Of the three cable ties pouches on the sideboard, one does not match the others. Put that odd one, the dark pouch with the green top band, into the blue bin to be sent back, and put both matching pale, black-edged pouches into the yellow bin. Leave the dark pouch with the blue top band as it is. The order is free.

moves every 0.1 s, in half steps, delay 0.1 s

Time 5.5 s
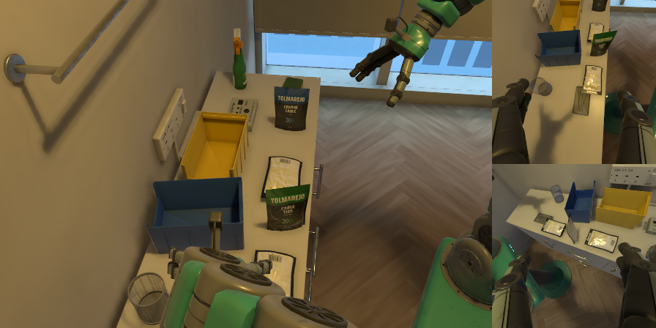C546 R568640438439573469472517595126t500425646i512574647m488574647e645572409 L484644331496578562599509494126t500575645i512426647m488426647e535572250

hold
R487510491502502497500t500506500i500494500m500494500
R466530475507504490500t500512500i500489500m500489500
R446546459510504485500t500511500i500489500m500489500
R434558451512504482500t500509499i500489499m500489499
R429564448513506480500t500507500i500489500m500489500
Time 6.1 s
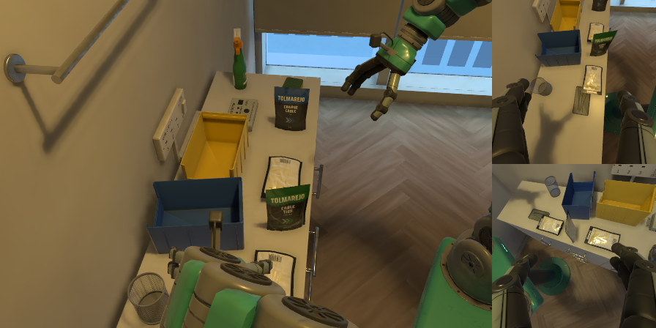C546 R560647432444579474475514596109t500436646i512562647m488562647e638570405 L484644331496578562599509494126t500575645i512426647m488426647e535572250

R426564445513506480500t500506500i500489500m500489500
R426562445513508480500t500506500i500488500m500488500
R426564445515508481500t500506500i500489500m500489500
R427564444515506481500t500507500i500489500m500489500
R427562447514506483500t500508500i500495500m500495500
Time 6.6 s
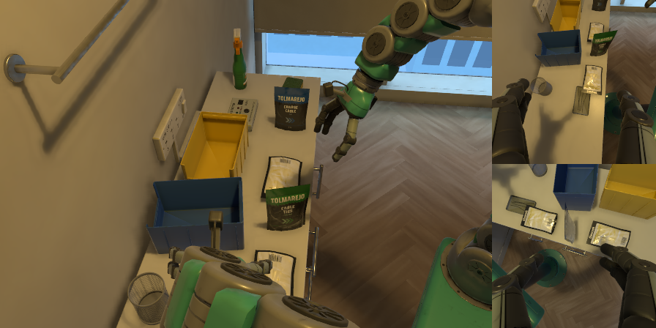C546 R541665418459590487483506598082t500446646i512545647m488545647e612568392 L484644331496578562599510494126t500575645i512426647m488426647e535572250

R436554452511506483500t500509500i500495500m500495500
R447544460509506487500t500509500i500496500m500496500
R465530474506502492500t500504500i500499500m500499500
R483514489504500498500t500504499i500494499m500494499
R497502498t500502500i500499500m500499500
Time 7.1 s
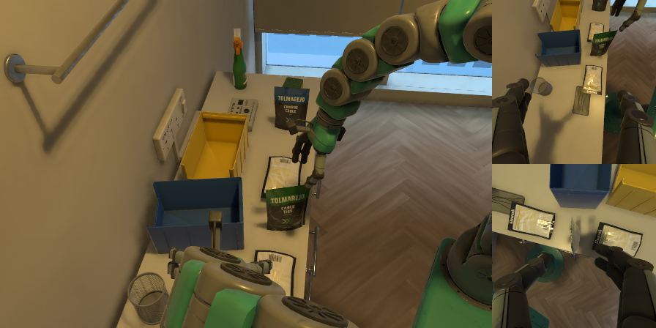C546 R528676409471596496487501599066t500457646i512539647m488539647e588572379 L484644331496578562599510494126t500575645i512426647m488426647e535572250

Rt500503500i500497500m500497500
Rt500501500i500499500m500499500
R496514499t500505500i500495500m500495500
R488536499t500505500i500495500m500495500
R481560499t500505500i500495500m500495500
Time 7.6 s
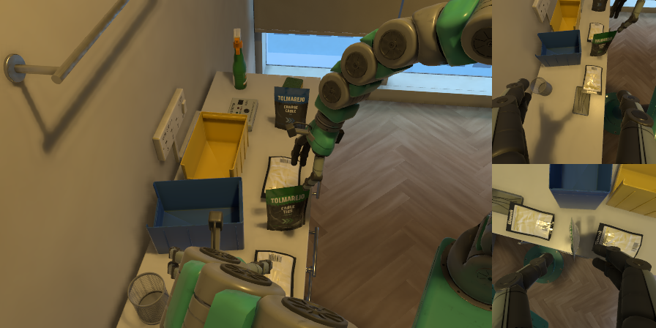C546 R527679409470595497487500599057t500461646i512535647m488535647e587573379 L484644331496578562599509494126t500575645i512426647m488426647e535572250

R478576497t500505500i500495500m500495500
R476580496t500505500i500495500m500495500
R478576497t500505500i500495500m500495500
R479560498t500505500i500495500m500495500
R487544498t500505500i500495500m500495500
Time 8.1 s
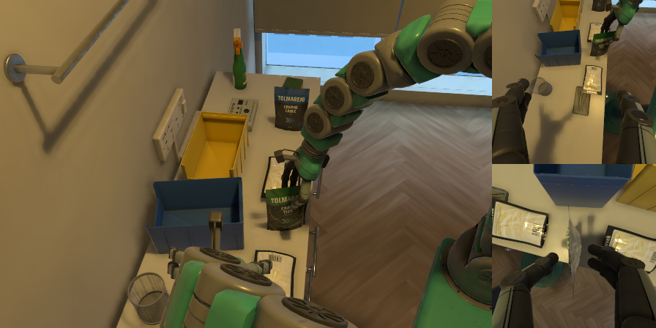C546 R521698408471596496487500599042t500468646i512528647m488528647e576582388 L484644331496578563599509494126t500575645i512426647m488426647e535572250

R493528500t500505500i500495500m500495500
R498512499500500500500t500505500i500495500m500495500
Rt500505500i500495500m500495500
Rt500505500i500495500m500495500
Rt500505500i500495500m500495500
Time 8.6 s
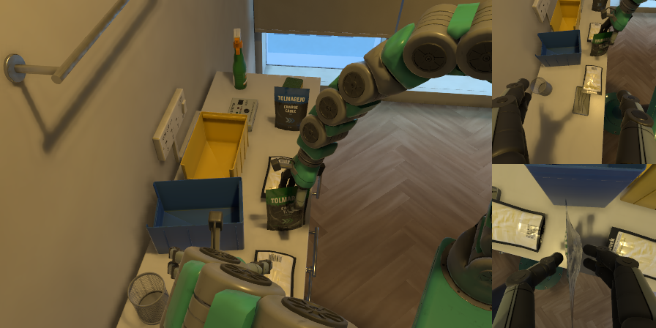C546 R519703408471596496487500599028t500476646i512521647m488521647e572586391 L484644331496578562599509494126t500575645i512426647m488426647e535572250

Rt500505500i500495500m500495500
Rt500505500i500495500m500495500
Rt500505500i500495500m500495500
Rt500505500i500495500m500495500
Rt500505500i500495500m500495500
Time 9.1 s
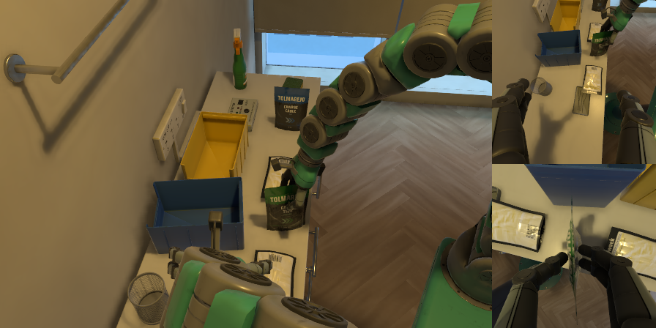C546 R519703408471595496487500599015t500482646i512514647m488514647e572586391 L484644331496578562599509494126t500575645i512426647m488426647e535572250

Rt500506500i500495500m500495500
Rt500506500i500495500m500494500
Rt500506500i500494500m500494500
Rt500507499i500494499m500494499
Rt500507499i500494499m500493499
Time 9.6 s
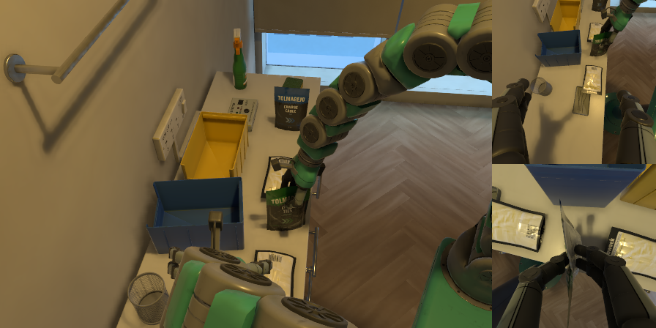C546 R519703408471595496487500599002t500489646i512508647m488508647e572586391 L484644331496578562599509494126t500575645i512426647m488426647e535572250

Rt500507499i500493499m500493499
Rt500503499i500498499m500498499
Rt500508496i500494497m500494497
Rt500513494i500491496m500490496
Rt500515493i500489495m500488495
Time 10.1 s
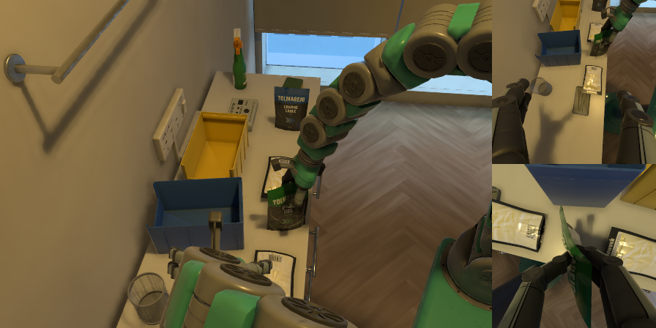C546 R519703408471595496487500599000t500492646i512505647m488505647e572586391 L484644331496578562599509494126t500575645i512426647m488426647e535572250

Rm500488495
hold
hold
R498488499500502500500
R494472498500504500500
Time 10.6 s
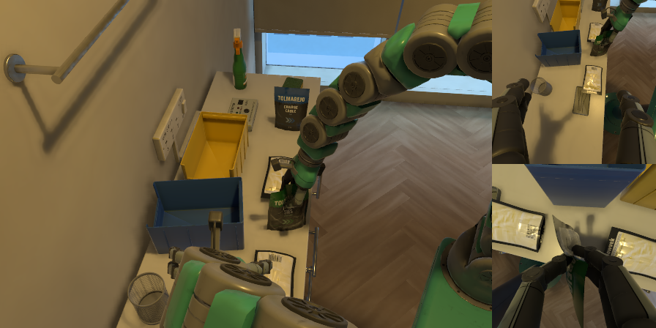C546 R519703408471595496487500599000t500491647i512505647m488504647e572586391 L484644331496578562599509494126t500575645i512426647m488426647e535572250

R488456499500508500500i500489496
R484442499500512500500
R476424500500518500500
R472412498498522499500
R465408498500526500500
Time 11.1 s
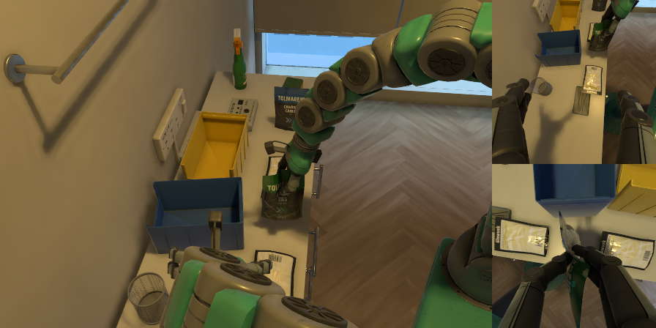C546 R516690408470596499496500600000t500491647i512505648m488504647e573580381 L484644331496578562599509494126t500575645i512426647m488426647e535572250

R460410499500530500500
R460422499500532500500
R455432499499534502500
R452450499499536502500
R452464497499536502500
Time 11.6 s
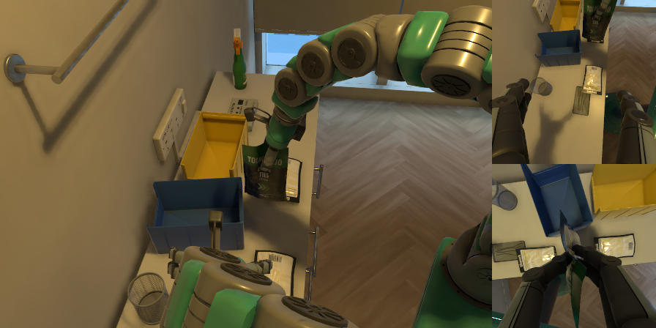C546 R504666408472595509528500596000t500491647i512505648m488505647e570576365 L484644331496578562599509494126t500575645i512426647m488426647e535572250

R452478497500536500500
R453488498500538500500
R451494498499536502500
R453502498499536502500
R451504498499536502500
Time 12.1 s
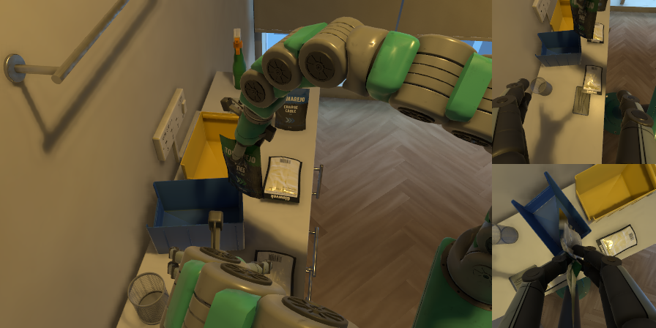C546 R491662408477596517558499581000t500491647i512505648m488505648e558581358 L484644331496578562599510494126t500575645i512426647m488426647e535572250

R452506499499538502500
R452504499499536502500
R453502498499536502500
R458502498499532502500
R467504499500526500500
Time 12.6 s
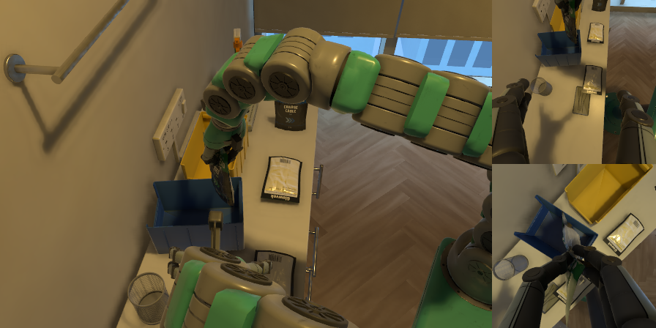C546 R479663407483596524582500558000t500492647i512506648m488504647e547588360 L484644331496578562599510494126t500575645i512426647m488426647e535572250

R474502499501518503500
R483500501501514503500
hold
hold
hold
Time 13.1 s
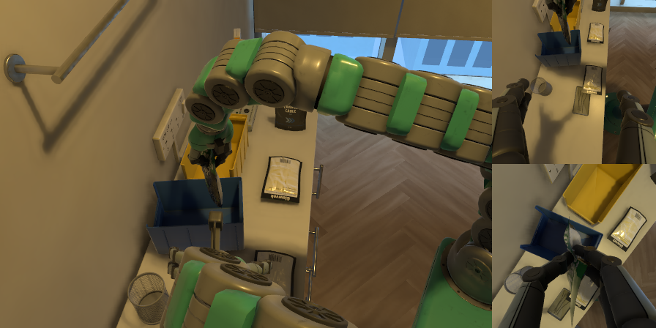C546 R474663407486595527589500546000t500492647i512505648m488506648e542592365 L484644331496578562599509494126t500575645i512426647m488426647e535572250

hold
R500500500
hold
R500516500498502499500
R503540502498506499500
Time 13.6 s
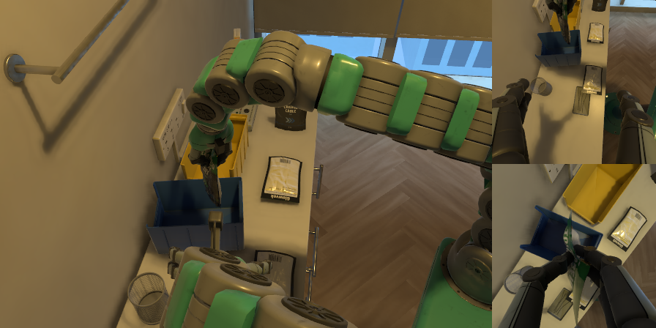C546 R474664407486595527589500546000t500492647i512506648m488506648e542592365 L484644331496578562599509494126t500575645i512426647m488426647e535572250

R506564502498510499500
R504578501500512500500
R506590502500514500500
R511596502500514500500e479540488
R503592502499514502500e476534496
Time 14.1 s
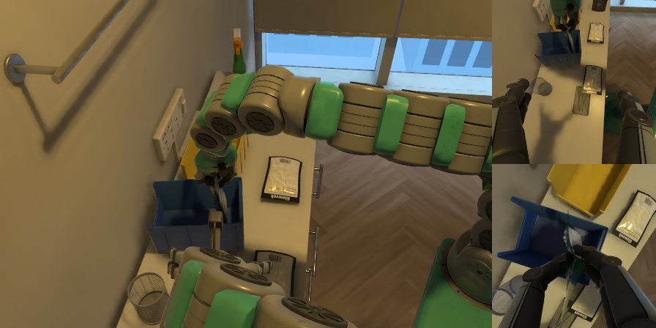C546 R476684408490596526593500536000t500492647i512506648m488506648e539600363 L484644331496578563599509494126t500575645i512426647m488426647e535572250

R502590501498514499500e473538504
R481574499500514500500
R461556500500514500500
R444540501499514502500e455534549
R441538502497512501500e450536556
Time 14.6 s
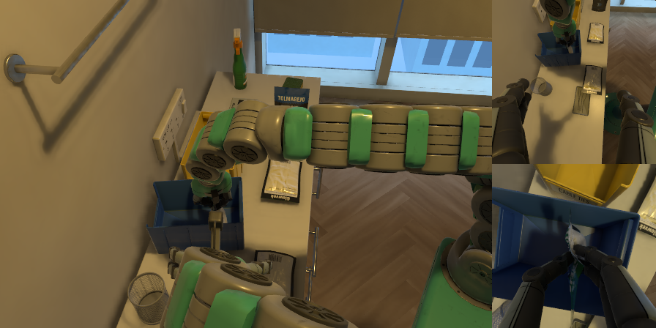C546 R471703408494596527597500524000t500493646i512507648m488506648e531611366 L484644331496578562599510494126t500575645i512426647m488426647e535572250

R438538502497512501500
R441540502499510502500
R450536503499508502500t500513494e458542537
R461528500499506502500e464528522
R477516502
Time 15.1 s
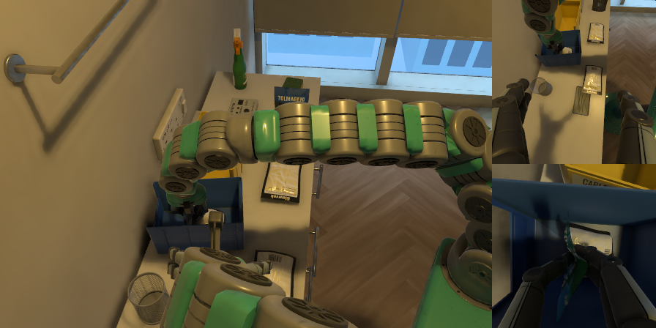C546 R456713409497597526599500514000t500493646i512506648m488505648e518623381 L484644331496578563599510494126t500575645i512426647m488426647e535572250

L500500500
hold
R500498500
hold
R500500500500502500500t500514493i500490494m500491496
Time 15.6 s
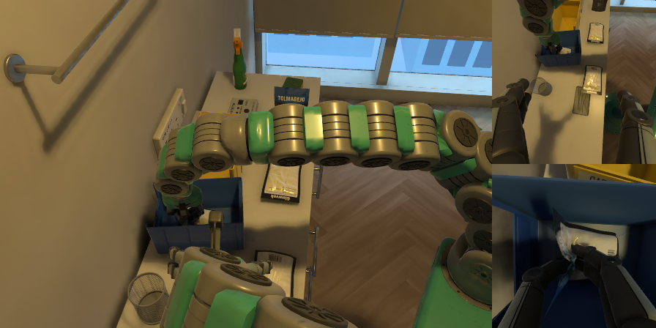C546 R454714409496597526599500514000t500492647i512505648m488504647e515625382 L484644331496578562599509494126t500575645i512426647m488426647e535572250

R498498499t500502497i500501498m500503499
R498496499500500500500t500482499i500518500m500519501
R501494498t500471499i500525500m500532501
Rt500471499i500531499m500529500
R500498500t500482499i500521499m500520499
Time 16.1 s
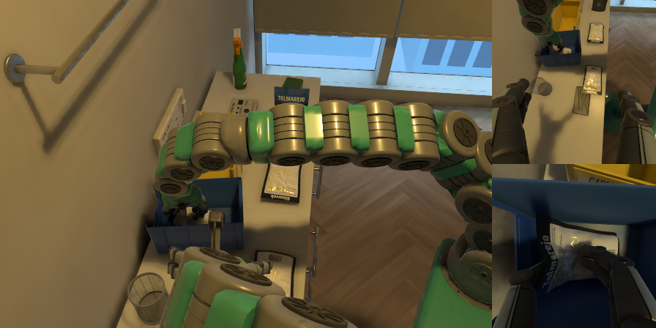C546 R454714409497597526599500513034t500472646i512522647m488524648e515625382 L484644331496578562599509494126t500575645i512426647m488426647e535572250

Rt500493499
Ri500504500
hold
hold
R501476498500496500500t500499500i500502500m500502500
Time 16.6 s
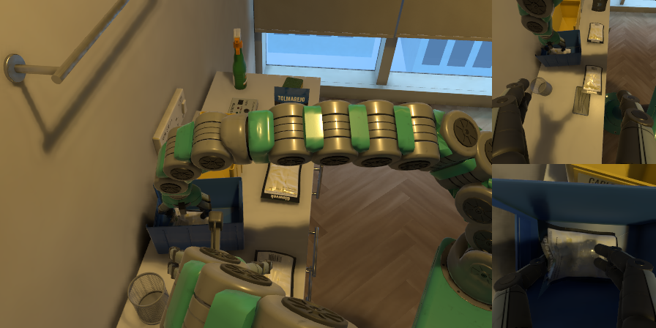C546 R454713409497597526599500513060t500460645i512538647m488538646e515625382 L484644331496578562599509494126t500575645i512426647m488426647e535572250

R502448494500492500500t500493500i500508500m500507500
R501420491502488501500t500487500i500513500m500513500
R505408489500484500500t500485500i500516500m500516500e526448491
R519416482500478500500t500489500i500511500e539450481
R531432475500472500500
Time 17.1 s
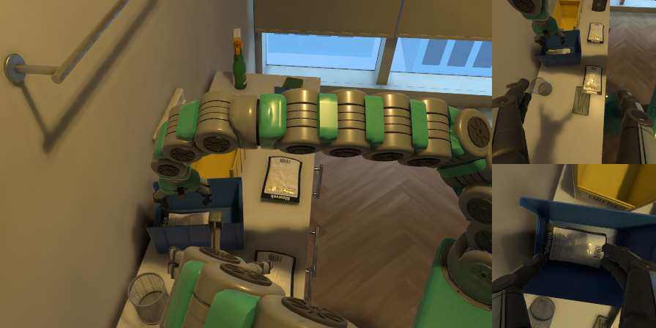C546 R455696407493596526597501524087t500447645i512552647m488552647e520615380 L484644331496578562599509494126t500575645i512426647m488426647e535572250

R543458468501472498500
R548478465500472500500
R554494466501474498500
R556500463501472498500
R564502459501468498500
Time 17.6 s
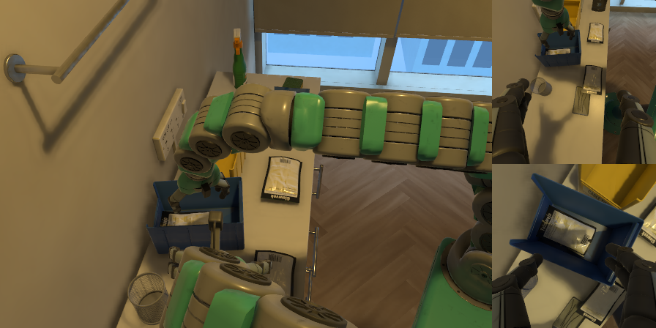C546 R467688398487596524588501548094t500444645i512555647m488555647e533603363 L484644331496578562599509494126t500575645i512426647m488426647e535572250

R568502456502466501500
R574508451502464501500
R578510449503462499500
R578514449501462498500
R576518448501460498500
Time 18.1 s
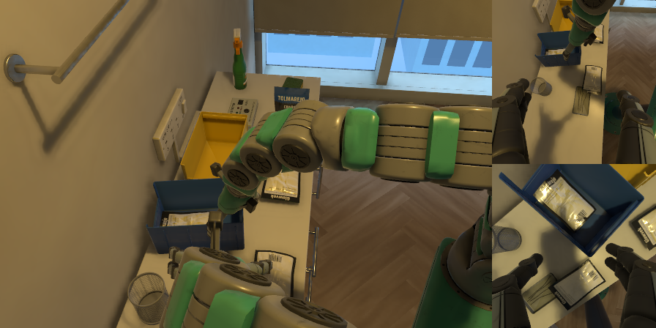C546 R486690385478596519567501574094t500444645i512555647m488556647e549596345 L484644331496578563599509494126t500575645i512426647m488426647e535572250

R576524448501460498500
R575526449503462499500
R577530450503462499500
R573532452501464498500
R558526460501470498500
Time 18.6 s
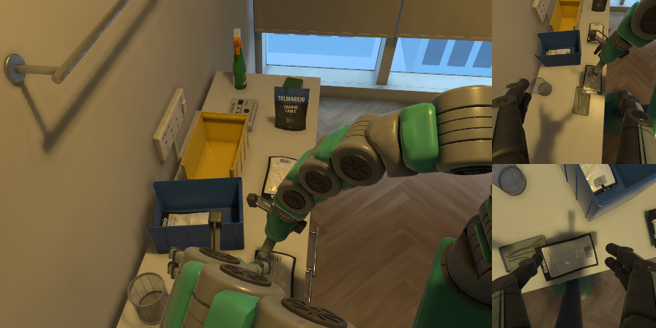C546 R506697371471595511537501593094t500444645i512555647m488556647e566589341 L484644331496578563599509494126t500575645i512426647m488426647e535572250

R539516473501480498500
R521510487501490498500
R505502496
hold
R497498501
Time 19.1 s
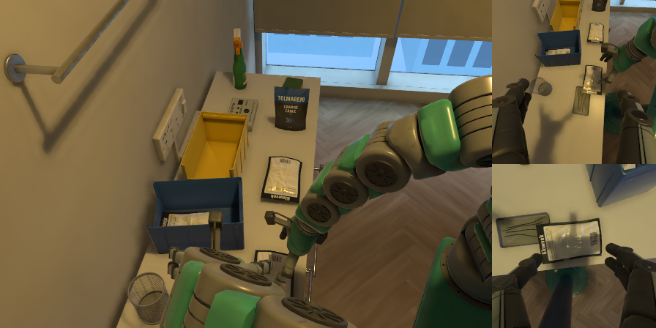C546 R514700366471595508524500597094t500444645i512555647m488556647e573587343 L484644331496578563599509494126t500575645i512426647m488426647e535572250

hold
hold
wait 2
R492522502t500506500i500496500m500495500
R483546503t500512500i500490500m500490500
R479568505t500513500i500488500m500488500
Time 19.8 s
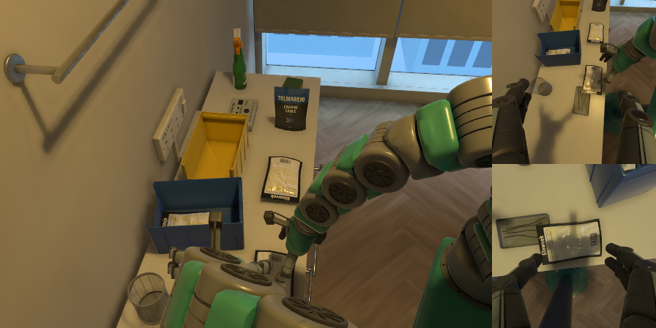C546 R513702366471595508525500597093t500445645i512555647m488555646e571588343 L484644331496578562599509494126t500575645i512426647m488426647e535572250

R478578504t500508500i500488500m500488500
R477578506500500500500t500504500i500488500m500488500
R481570504t500503500i500488500m500488500
R485556504t500505500i500488500m500488500
R489538502t500508500i500488500m500488500
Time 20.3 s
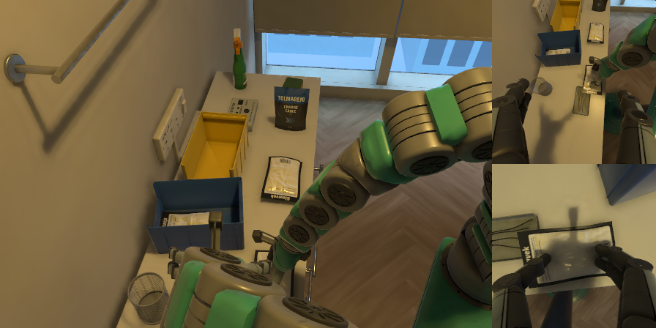C546 R507719368471596508525500597065t500457645i512539647m488539647e554598351 L484644331496578562599510494126t500575645i512426647m488426647e535572250

R494522501t500512500i500488500m500488500
Rt500512500i500487500m500488500
Rt500512500i500487500m500488500
Rt500513500i500493499m500488500
Rt500513500i500492499m500499500
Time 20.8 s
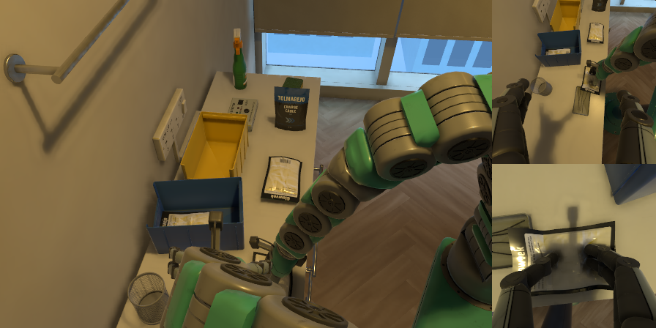C546 R505725368471595508525499597038t500469646i512523648m488525647e551602352 L484644331496578562599509494126t500575645i512426647m488426647e535572250

Rt500504499m500496499
Rt500507497i500489497m500491497
Rt500511496i500486496m500487497
R501504498t500512496m500487497
hold
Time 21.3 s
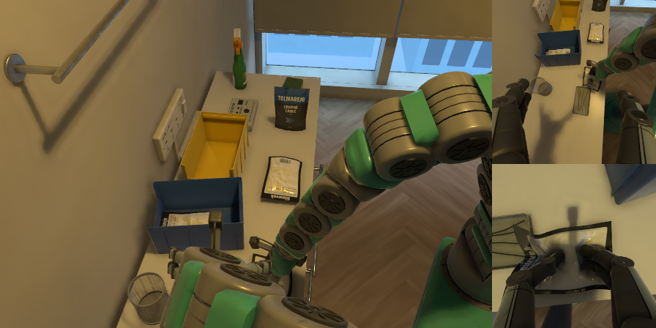C546 R505725368471595508525499597023t500477645i512515647m488519646e550602353 L484644331496578562599509494126t500575645i512426647m488426647e535572250

Rt500508497i500492497
R501496498t500507498i500492498m500492498
R501480498
R501462498t500507498i500493498
R499446502i500494498m500494498
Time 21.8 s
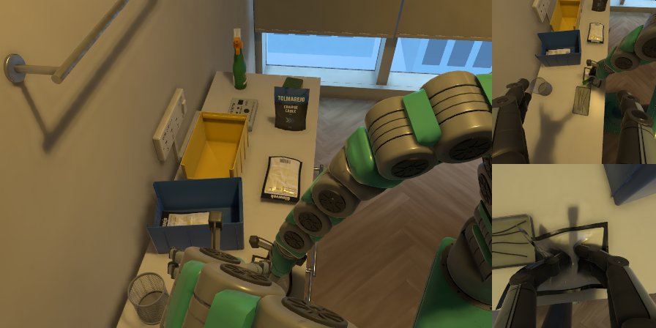C546 R505724368471595508525500597010t500483644i512509645m488512645e552601352 L484644331496578562599509494126t500575645i512426647m488426647e535572250

R497428505t500506498
R498410506t500506498
R496398509i500495498m500495499
R497396515499500497500
R492398526t500506498i500495498
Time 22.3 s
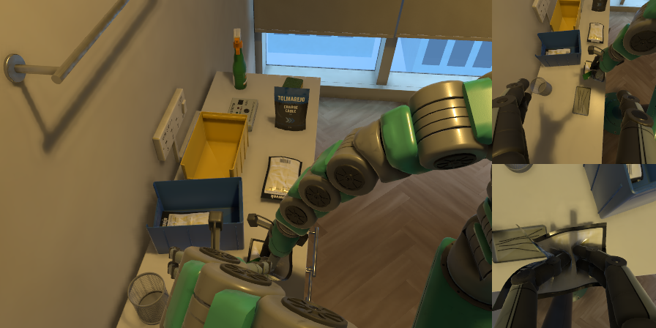C546 R505706369470595508525500597006t500485643i512506645m488510645e563590346 L484644331496578562599509494126t500575645i512426647m488426647e535572250

R482408545m500495498
R476428568i500495498
R469450585
R466476598499502497500t500505499
R462494600
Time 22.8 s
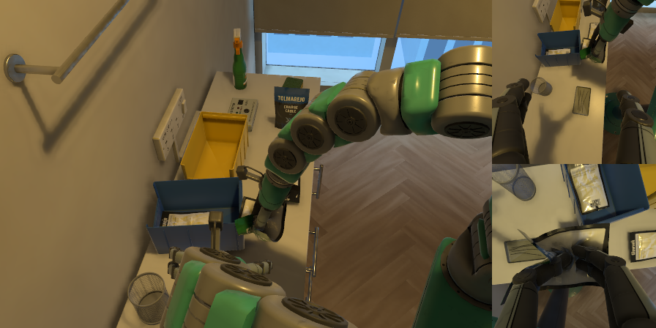C546 R501683381472596507525500597003t500487643i512505645m488508645e566581353 L484644331496578563599509494126t500575645i512426647m488426647e535572250

R463504603
R463504603t500505498i500495498m500495498
R465506602t500506498
R464508601
R464504601
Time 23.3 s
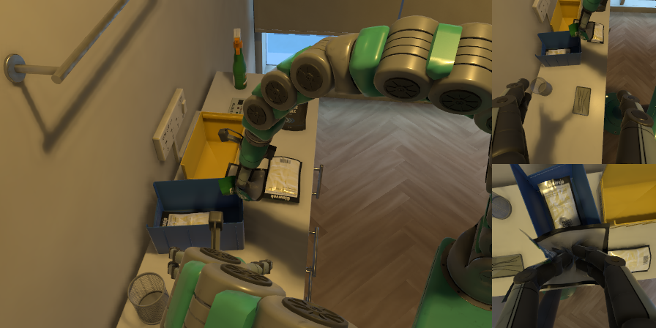C546 R491681408474596507525500597002t500487643i512505645m488508645e555583376 L484644331496578563599510494126t500575645i512426647m488426647e535572250

R464506601i500494498
R463504603502500501500
R462506600m500495499
R464506601
R463504603502500501500i500494498
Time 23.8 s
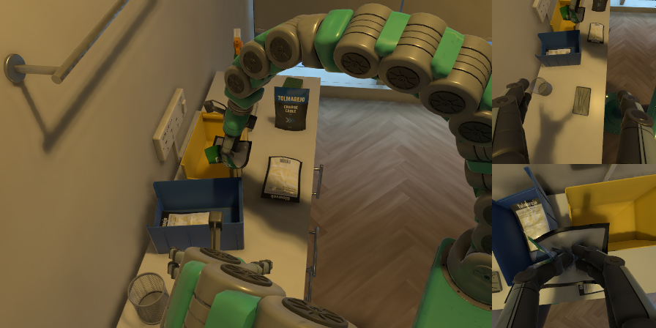C546 R481683438474596506525500597002t500488644i512505645m488508645e546589400 L484644331496578563599510494126t500575645i512426647m488426647e535572250

R464506601t500506498m500494498
R464508596500502500500i500493498
R468504587t500507498
R475504570t500507497i500493497
R480500547t500508497m500494498
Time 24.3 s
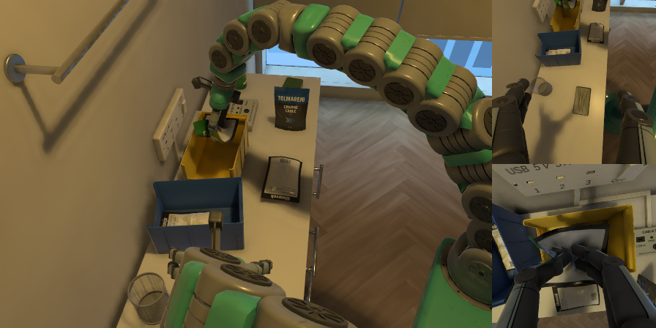C546 R472685464475597506526500597001t500487644i512505646m488507646e539601424 L484644331496578563599510494126t500575645i512426647m488426647e535572250

R493504522i500492497
hold
hold
Rm500493497
hold
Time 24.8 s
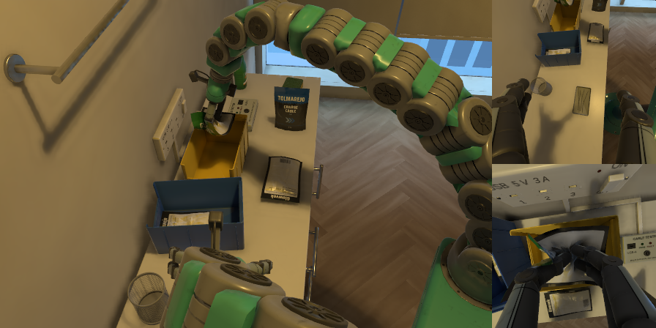C546 R470685471474596507526500597001t500487644i512504646m488507646e538605430 L484644331496578563599509494126t500575645i512426647m488426647e535572250

hold
R501500498
hold
hold
hold
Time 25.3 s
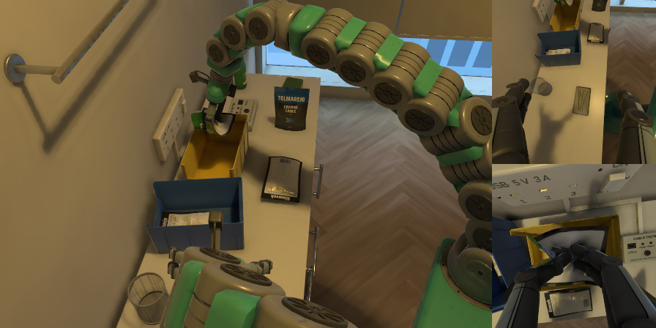C546 R470685470474596507526500597001t500487644i512504646m488506646e538604429 L484644331496578562599509494126t500575645i512426647m488426647e535572250

hold
R500524500499500497500
R500552500
R500576500499500494500
R500584500499500494500
R500584500
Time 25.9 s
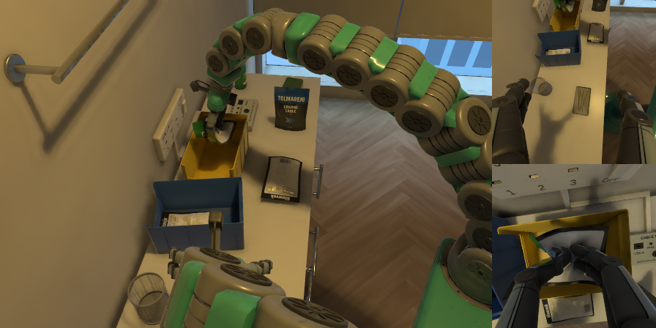C546 R470694470477597506526500597001t500487644i512504646m488506646e536609430 L484644331496578562599509494126t500575645i512426647m488426647e535572250

R500580500499500497500
R500574500
R499568502499500497500
R502556501
R500542500
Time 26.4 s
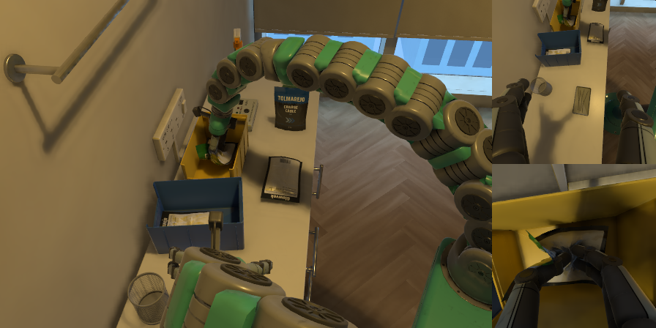C546 R470714470479598505526500597001t500487644i512504646m488506646e531621433 L484644331496578563599509494126t500575645i512426647m488426647e535572250

R500522500
R500506500
hold
hold
hold
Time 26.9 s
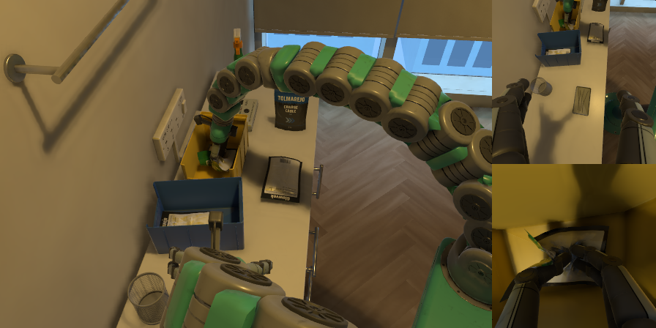C546 R470721470480598505526500597001t500487644i512504647m488506646e530624434 L484644331496578562599509494126t500575645i512426647m488426647e535572250

hold
hold
R499500502
hold
hold
hold
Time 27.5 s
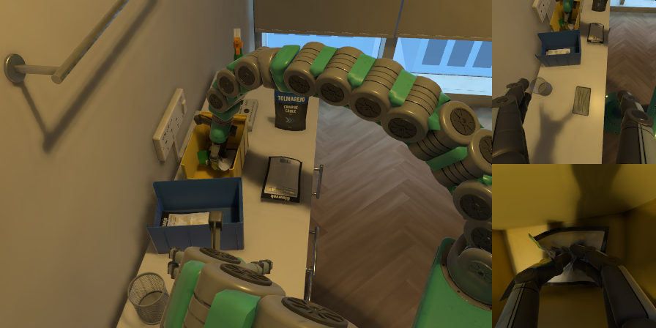C546 R470721470480598505526500597001t500487644i512504647m488506646e530625434 L484644331496578562599509494126t500575645i512426647m488426647e535572250

R500496500
Rt500501499i500501499m500502500
R500496500t500487501i500518501m500518501
R500496500t500475501i500526500m500528501
R500496500t500476501i500530500m500524501
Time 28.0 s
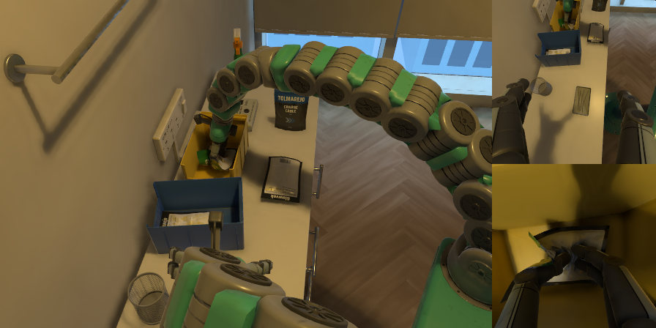C546 R470721470480598505526500597007t500485644i512508647m488510646e530624434 L484644331496578562599509494126t500575645i512426647m488426647e535572250

Rm500519500
Rt500493500
Rt500496500
hold
R500498500t500497500i500501500
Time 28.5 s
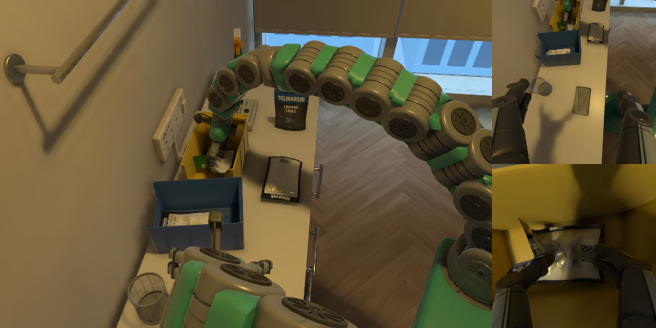C546 R470720470480598505526500597058t500462645i512537647m488537647e530624434 L484644331496578562599509494126t500575645i512426647m488426647e535572250

R503482499t500491500i500507500m500507500
R503460499t500484500i500512500m500512500
R504436498t500477499i500516500m500517500
R507418497500500500500t500485500
R509406497502502501500t500496500
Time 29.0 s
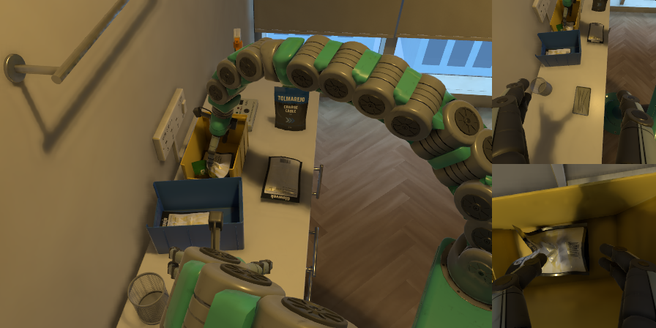C546 R470712470480598505526500597085t500446645i512548647m488548647e532619433 L484644331496578562599509494126t500575645i512426647m488426647e535572250

R512402496t500503500
R535420487499502502500
R561448478499504504500t500502500i500501500
R578476470501506506500
R587506467501506503500e555454447
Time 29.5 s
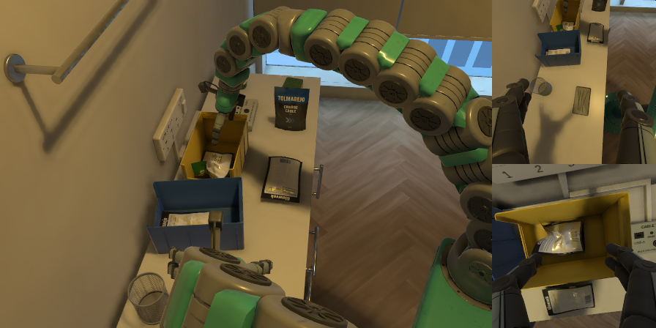C546 R476692468478597507528500596095t500443645i512555647m488556647e541602426 L484644331496578562599509494126t500575645i512426647m488426647e535572250

R593520466501504503500e552466451
R594520467501506503500e557468459
R594522464501506503500
R594522464501506503500
R594522464501504503500
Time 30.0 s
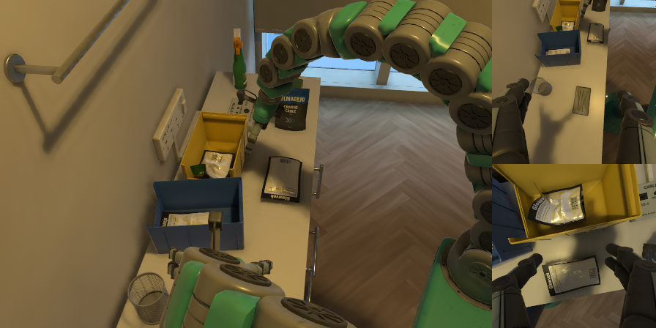C546 R502694458473596510533500594095t500443645i512555647m488556647e557591414 L484644331496578563599509494126t500575645i512426647m488426647e535572250

R590520466502504504500
R581518470501504503500
R564516476500504500500
R539508485
R517504492500502500500
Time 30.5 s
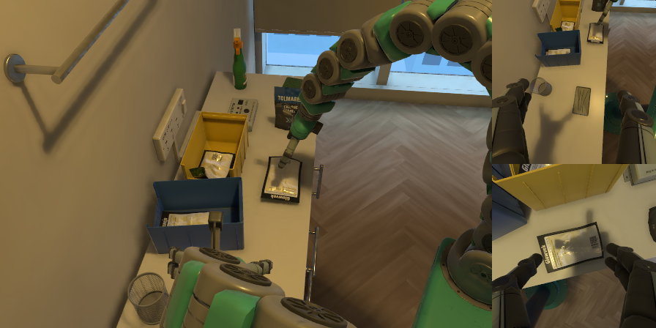C546 R524699450469594512537500593095t500443645i512555647m488556647e575587410 L484644331496578563599509494126t500575645i512426647m488426647e535572250

hold
hold
hold
hold
hold
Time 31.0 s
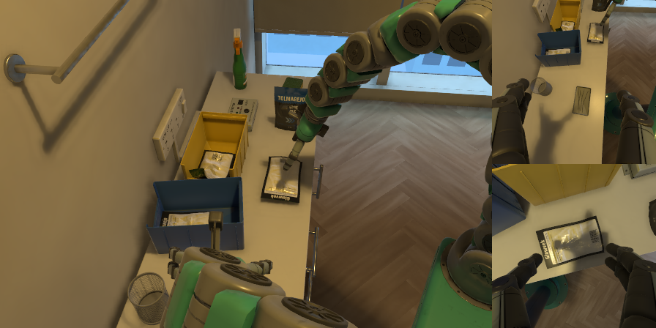C546 R526700449469594512538500593095t500443645i512555647m488556647e576587409 L484644331496578562599509494126t500575645i512426647m488426647e535572250

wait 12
R493522503t500503500i500497500m500497500
R487548506t500509500i500492500m500492500
R480568508t500512500i500489500m500489500
R474576509i500489500m500489500
R474578509t500506500i500488500m500488500
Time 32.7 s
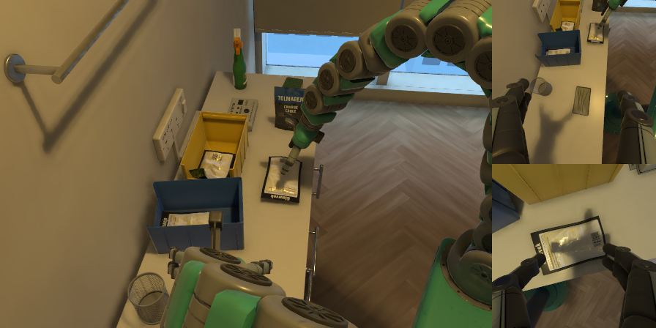C546 R523708450469594512538500593081t500451645i512549647m488549647e572592414 L484644331496578563599509494126t500575645i512426647m488426647e535572250

R477570509t500504500i500488500m500488500
R484554506t500505500i500488500m500488500
R488538504502498501500t500506500i500488500m500488500
R493520503t500510500i500488500m500488500
R498508499500500500500t500512500i500488500m500488500
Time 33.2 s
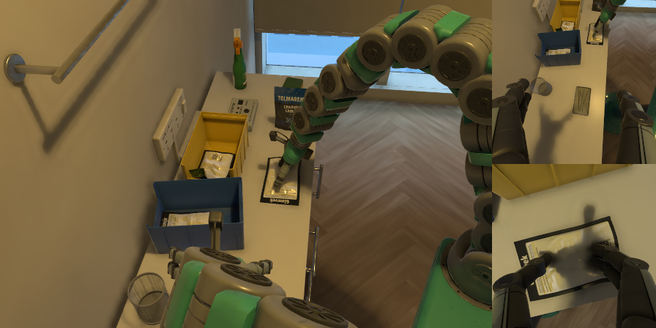C546 R518725452469594512537500593056t500459645i512532647m488533647e564604423 L484644331496578563599509494126t500575645i512426647m488426647e535572250

R499504497t500512500i500487500m500488500
Rt500512500i500488500m500487500
Rt500513499i500493499m500488499
Rt500513500i500493499m500496499
Rt500503499m500496498
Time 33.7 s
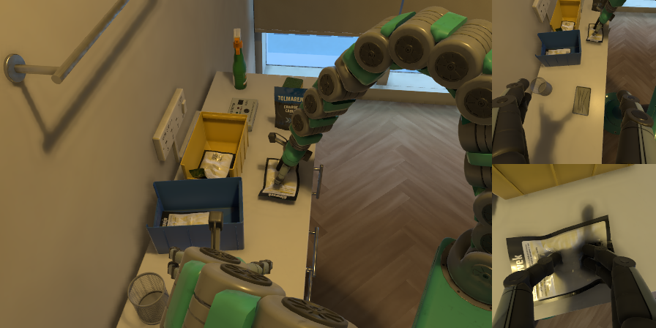C546 R518725452469594513537499593030t500473646i512519648m488521648e563605423 L484644331496578562599509494126t500575645i512426647m488426647e535572250

Rt500506498i500491498m500492498
Rt500510496i500487496m500488497
Rt500512496i500487496m500487497
hold
R501494498
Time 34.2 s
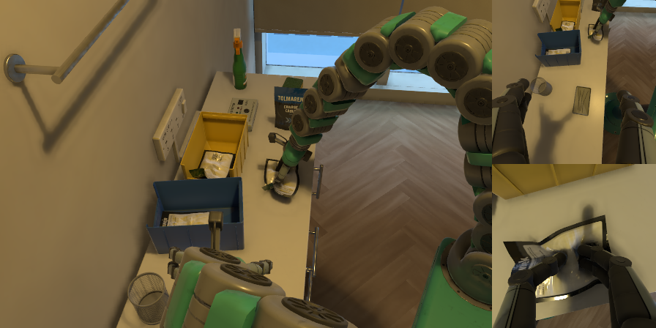C546 R518725452469594513537500593016t500480644i512512646m488515646e563605423 L484644331496578562599509494126t500575645i512426647m488426647e535572250

R500478500t500507498i500494498m500493498
R494458501t500507498m500493498
R487442506i500495498
R477428509t500507498i500495498m500494498
R472414510i500495498
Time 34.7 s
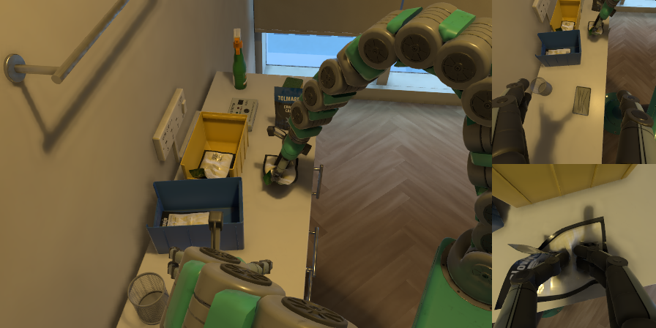C546 R516718453469594513537500593008t500484644i512508645m488511645e564600419 L484644331496578562599509494126t500575645i512426647m488426647e535572250

R462404513m500494498
R456400516498500499500t500506498i500494498
R446408519
R430420525t500506498
R418440529m500494498
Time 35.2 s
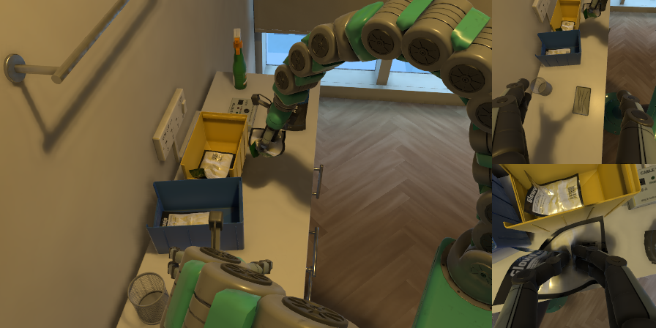C546 R506693456470595512537500593006t500485644i512506645m488509645e561589411 L484644331496578562599509494126t500575645i512426647m488426647e535572250

R407462534498500499500
R401480537t500507497
R398498537500500500500
R410504534
R426508528t500507498i500495498
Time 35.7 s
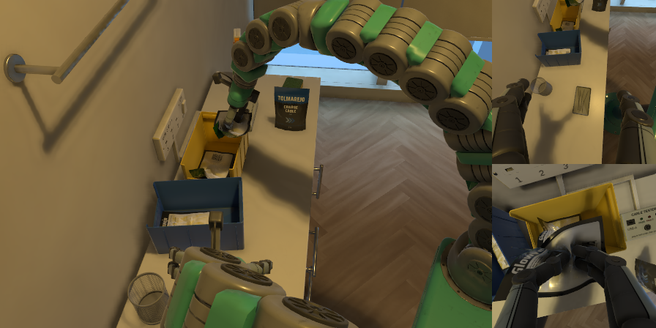C546 R481683465472595511537500593005t500485644i512506645m488509645e546596419 L484644331496578562599510494126t500575645i512426647m488426647e535572250

R449504519501502503500
R478502512
Ri500494498m500494498
hold
Rt500507497
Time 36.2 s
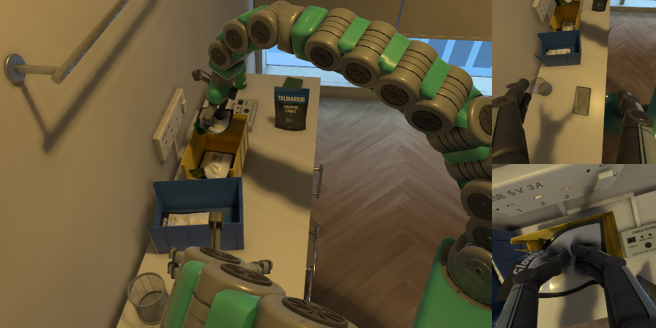C546 R470684470472595512538500592004t500486644i512506645m488509645e540603426 L484644331496578562599509494126t500575645i512426647m488426647e535572250

Ri500494498m500494498
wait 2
Ri500494498m500494498
hold
Rt500508497
Ri500494497
hold
Rm500494497
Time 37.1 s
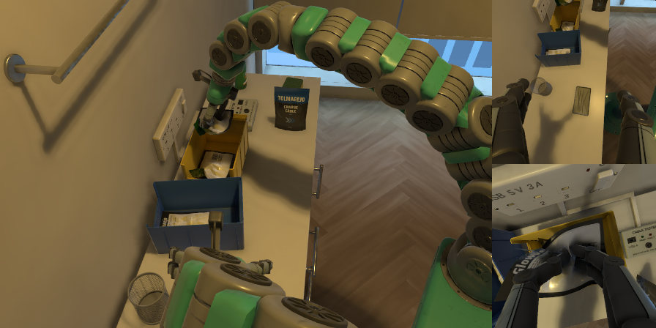C546 R470685470471595512538500592003t500486644i512505646m488508646e540603425 L484644331496578562599509494126t500575645i512426647m488426647e535572250

R498516499
R498542499
R501566498i500494498
R500582500m500494498
R500588500
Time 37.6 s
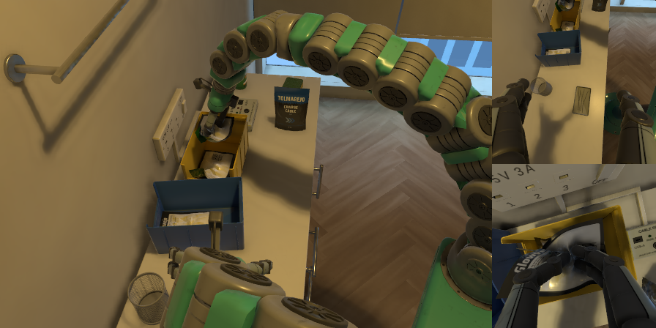C546 R470693470472595511538500592003t500486644i512505645m488507645e538606426 L484644331496578562599509494126t500575645i512426647m488426647e535572250

R500584500
R500568500
R500550500
R500532500
hold
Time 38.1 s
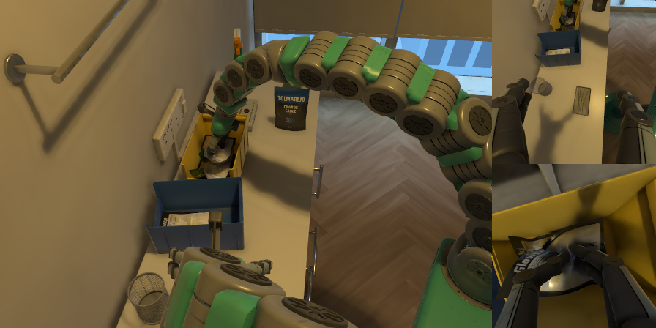C546 R470713470471595511538500592003t500486644i512505646m488507646e534616428 L484644331496578562599509494126t500575645i512426647m488426647e535572250

Ri500493497
hold
hold
Ri500494497
R500498500t500503498i500501499m500500499
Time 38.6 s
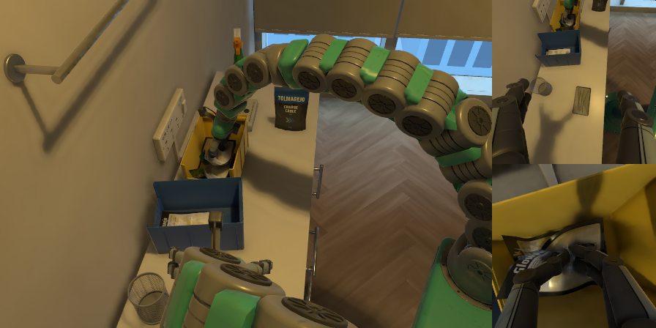C546 R470714470471595512538500592003t500486644i512504646m488507646e534617428 L484644331496578562599509494126t500575645i512426647m488426647e535572250

R500496500t500489501i500517501m500516501
R500494500t500478501i500530501m500525501
Rt500476501m500524501
Ri500523500m500520500
Rt500493500i500511500
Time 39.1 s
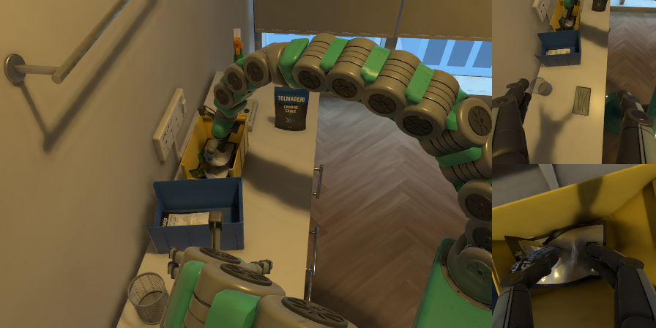C546 R470713470471595512538500592048t500465645i512531647m488530647e534617428 L484644331496578562599509494126t500575645i512426647m488426647e535572250

Ri500505500m500506500
Rm500502500
Rt500499500i500501500m500501500
R503486499t500493500i500506500m500507500
R506464499t500488500i500512500m500512500
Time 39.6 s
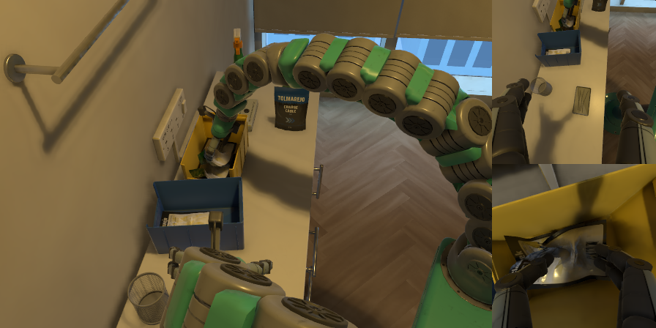C546 R470713470471595512538500592061t500460645i512538647m488538647e534617428 L484644331496578562599509494126t500575645i512426647m488426647e535572250

R507438497t500484500i500516500m500517500
R508418496t500484500i500518500m500518500
R514408493502500501500t500482500i500519500m500518500
R522408488t500481500i500514500m500518500
R534414477499500502500t500486500i500514499m500511500
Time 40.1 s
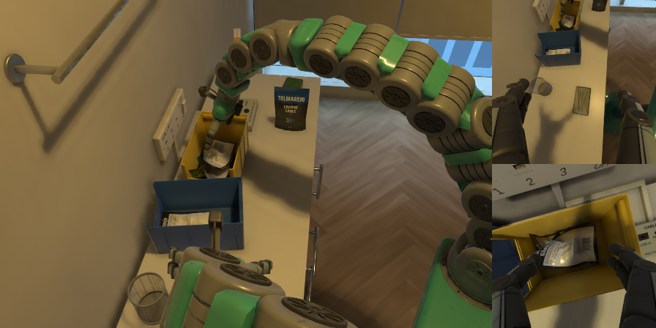C546 R473694468470595513538500592109t500437646i512563647m488563647e539606424 L484644331496578562599509494126t500575645i512426647m488426647e535572250

R547420466501498503500m500508499
R559432458501498503500t500496499
R564434454502500504500t500499500
R564446454501500503500t500499500
R559448455501500503500
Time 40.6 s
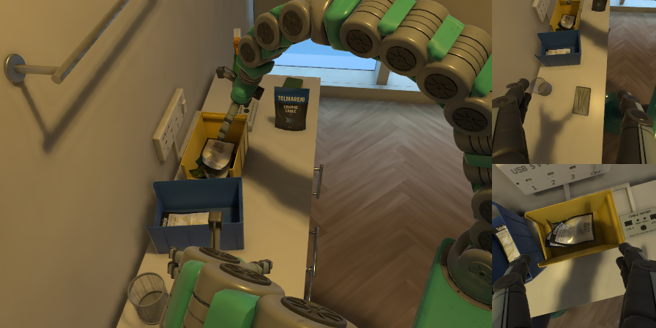C546 R487674458467593514538500593126t500425645i512574646m488573647e552588411 L484644331496578562599509494126t500575645i512426647m488426647e535572250

R548456465
R537468474500500500500
R522482486
hold
hold
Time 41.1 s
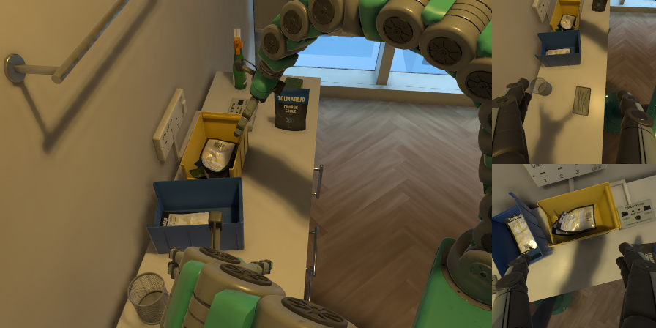C546 R497666451465593514538500593126t500425646i512574646m488573646e564578401 L484644331496578562599509494126t500575645i512426647m488426647e535572250

R499500502
hold
hold
R499498502
hold
hold
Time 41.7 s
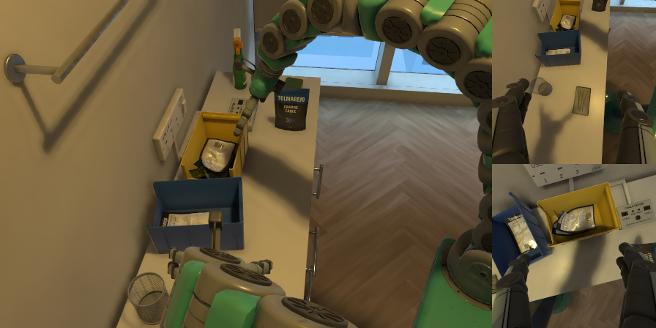C546 R497666451466593514538500593126t500425646i512574646m488573646e564578401 L484644331496578562599509494126t500575645i512426647m488426647e535572250

hold
hold
hold
hold
hold
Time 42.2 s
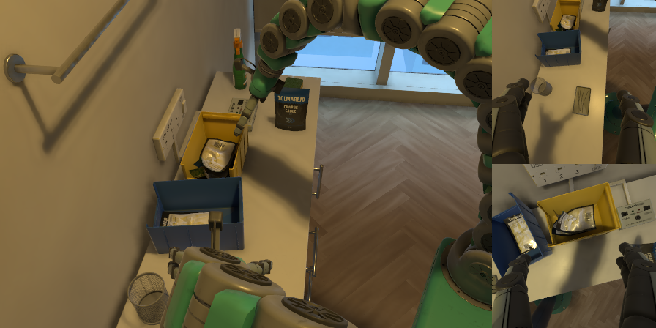C546 R497666451466593514538500593126t500425646i512574646m488573646e564578401 L484644331496578562599509494126t500575645i512426647m488426647e535572250

hold
hold
hold
hold
hold
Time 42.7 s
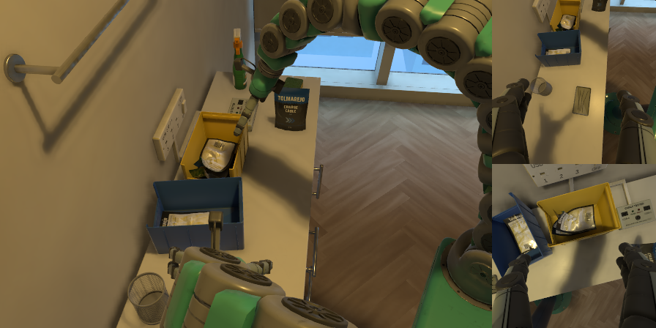C546 R497666451466593514538500593126t500425646i512574646m488573646e564578401 L484644331496578562599509494126t500575645i512426647m488426647e535572250

done
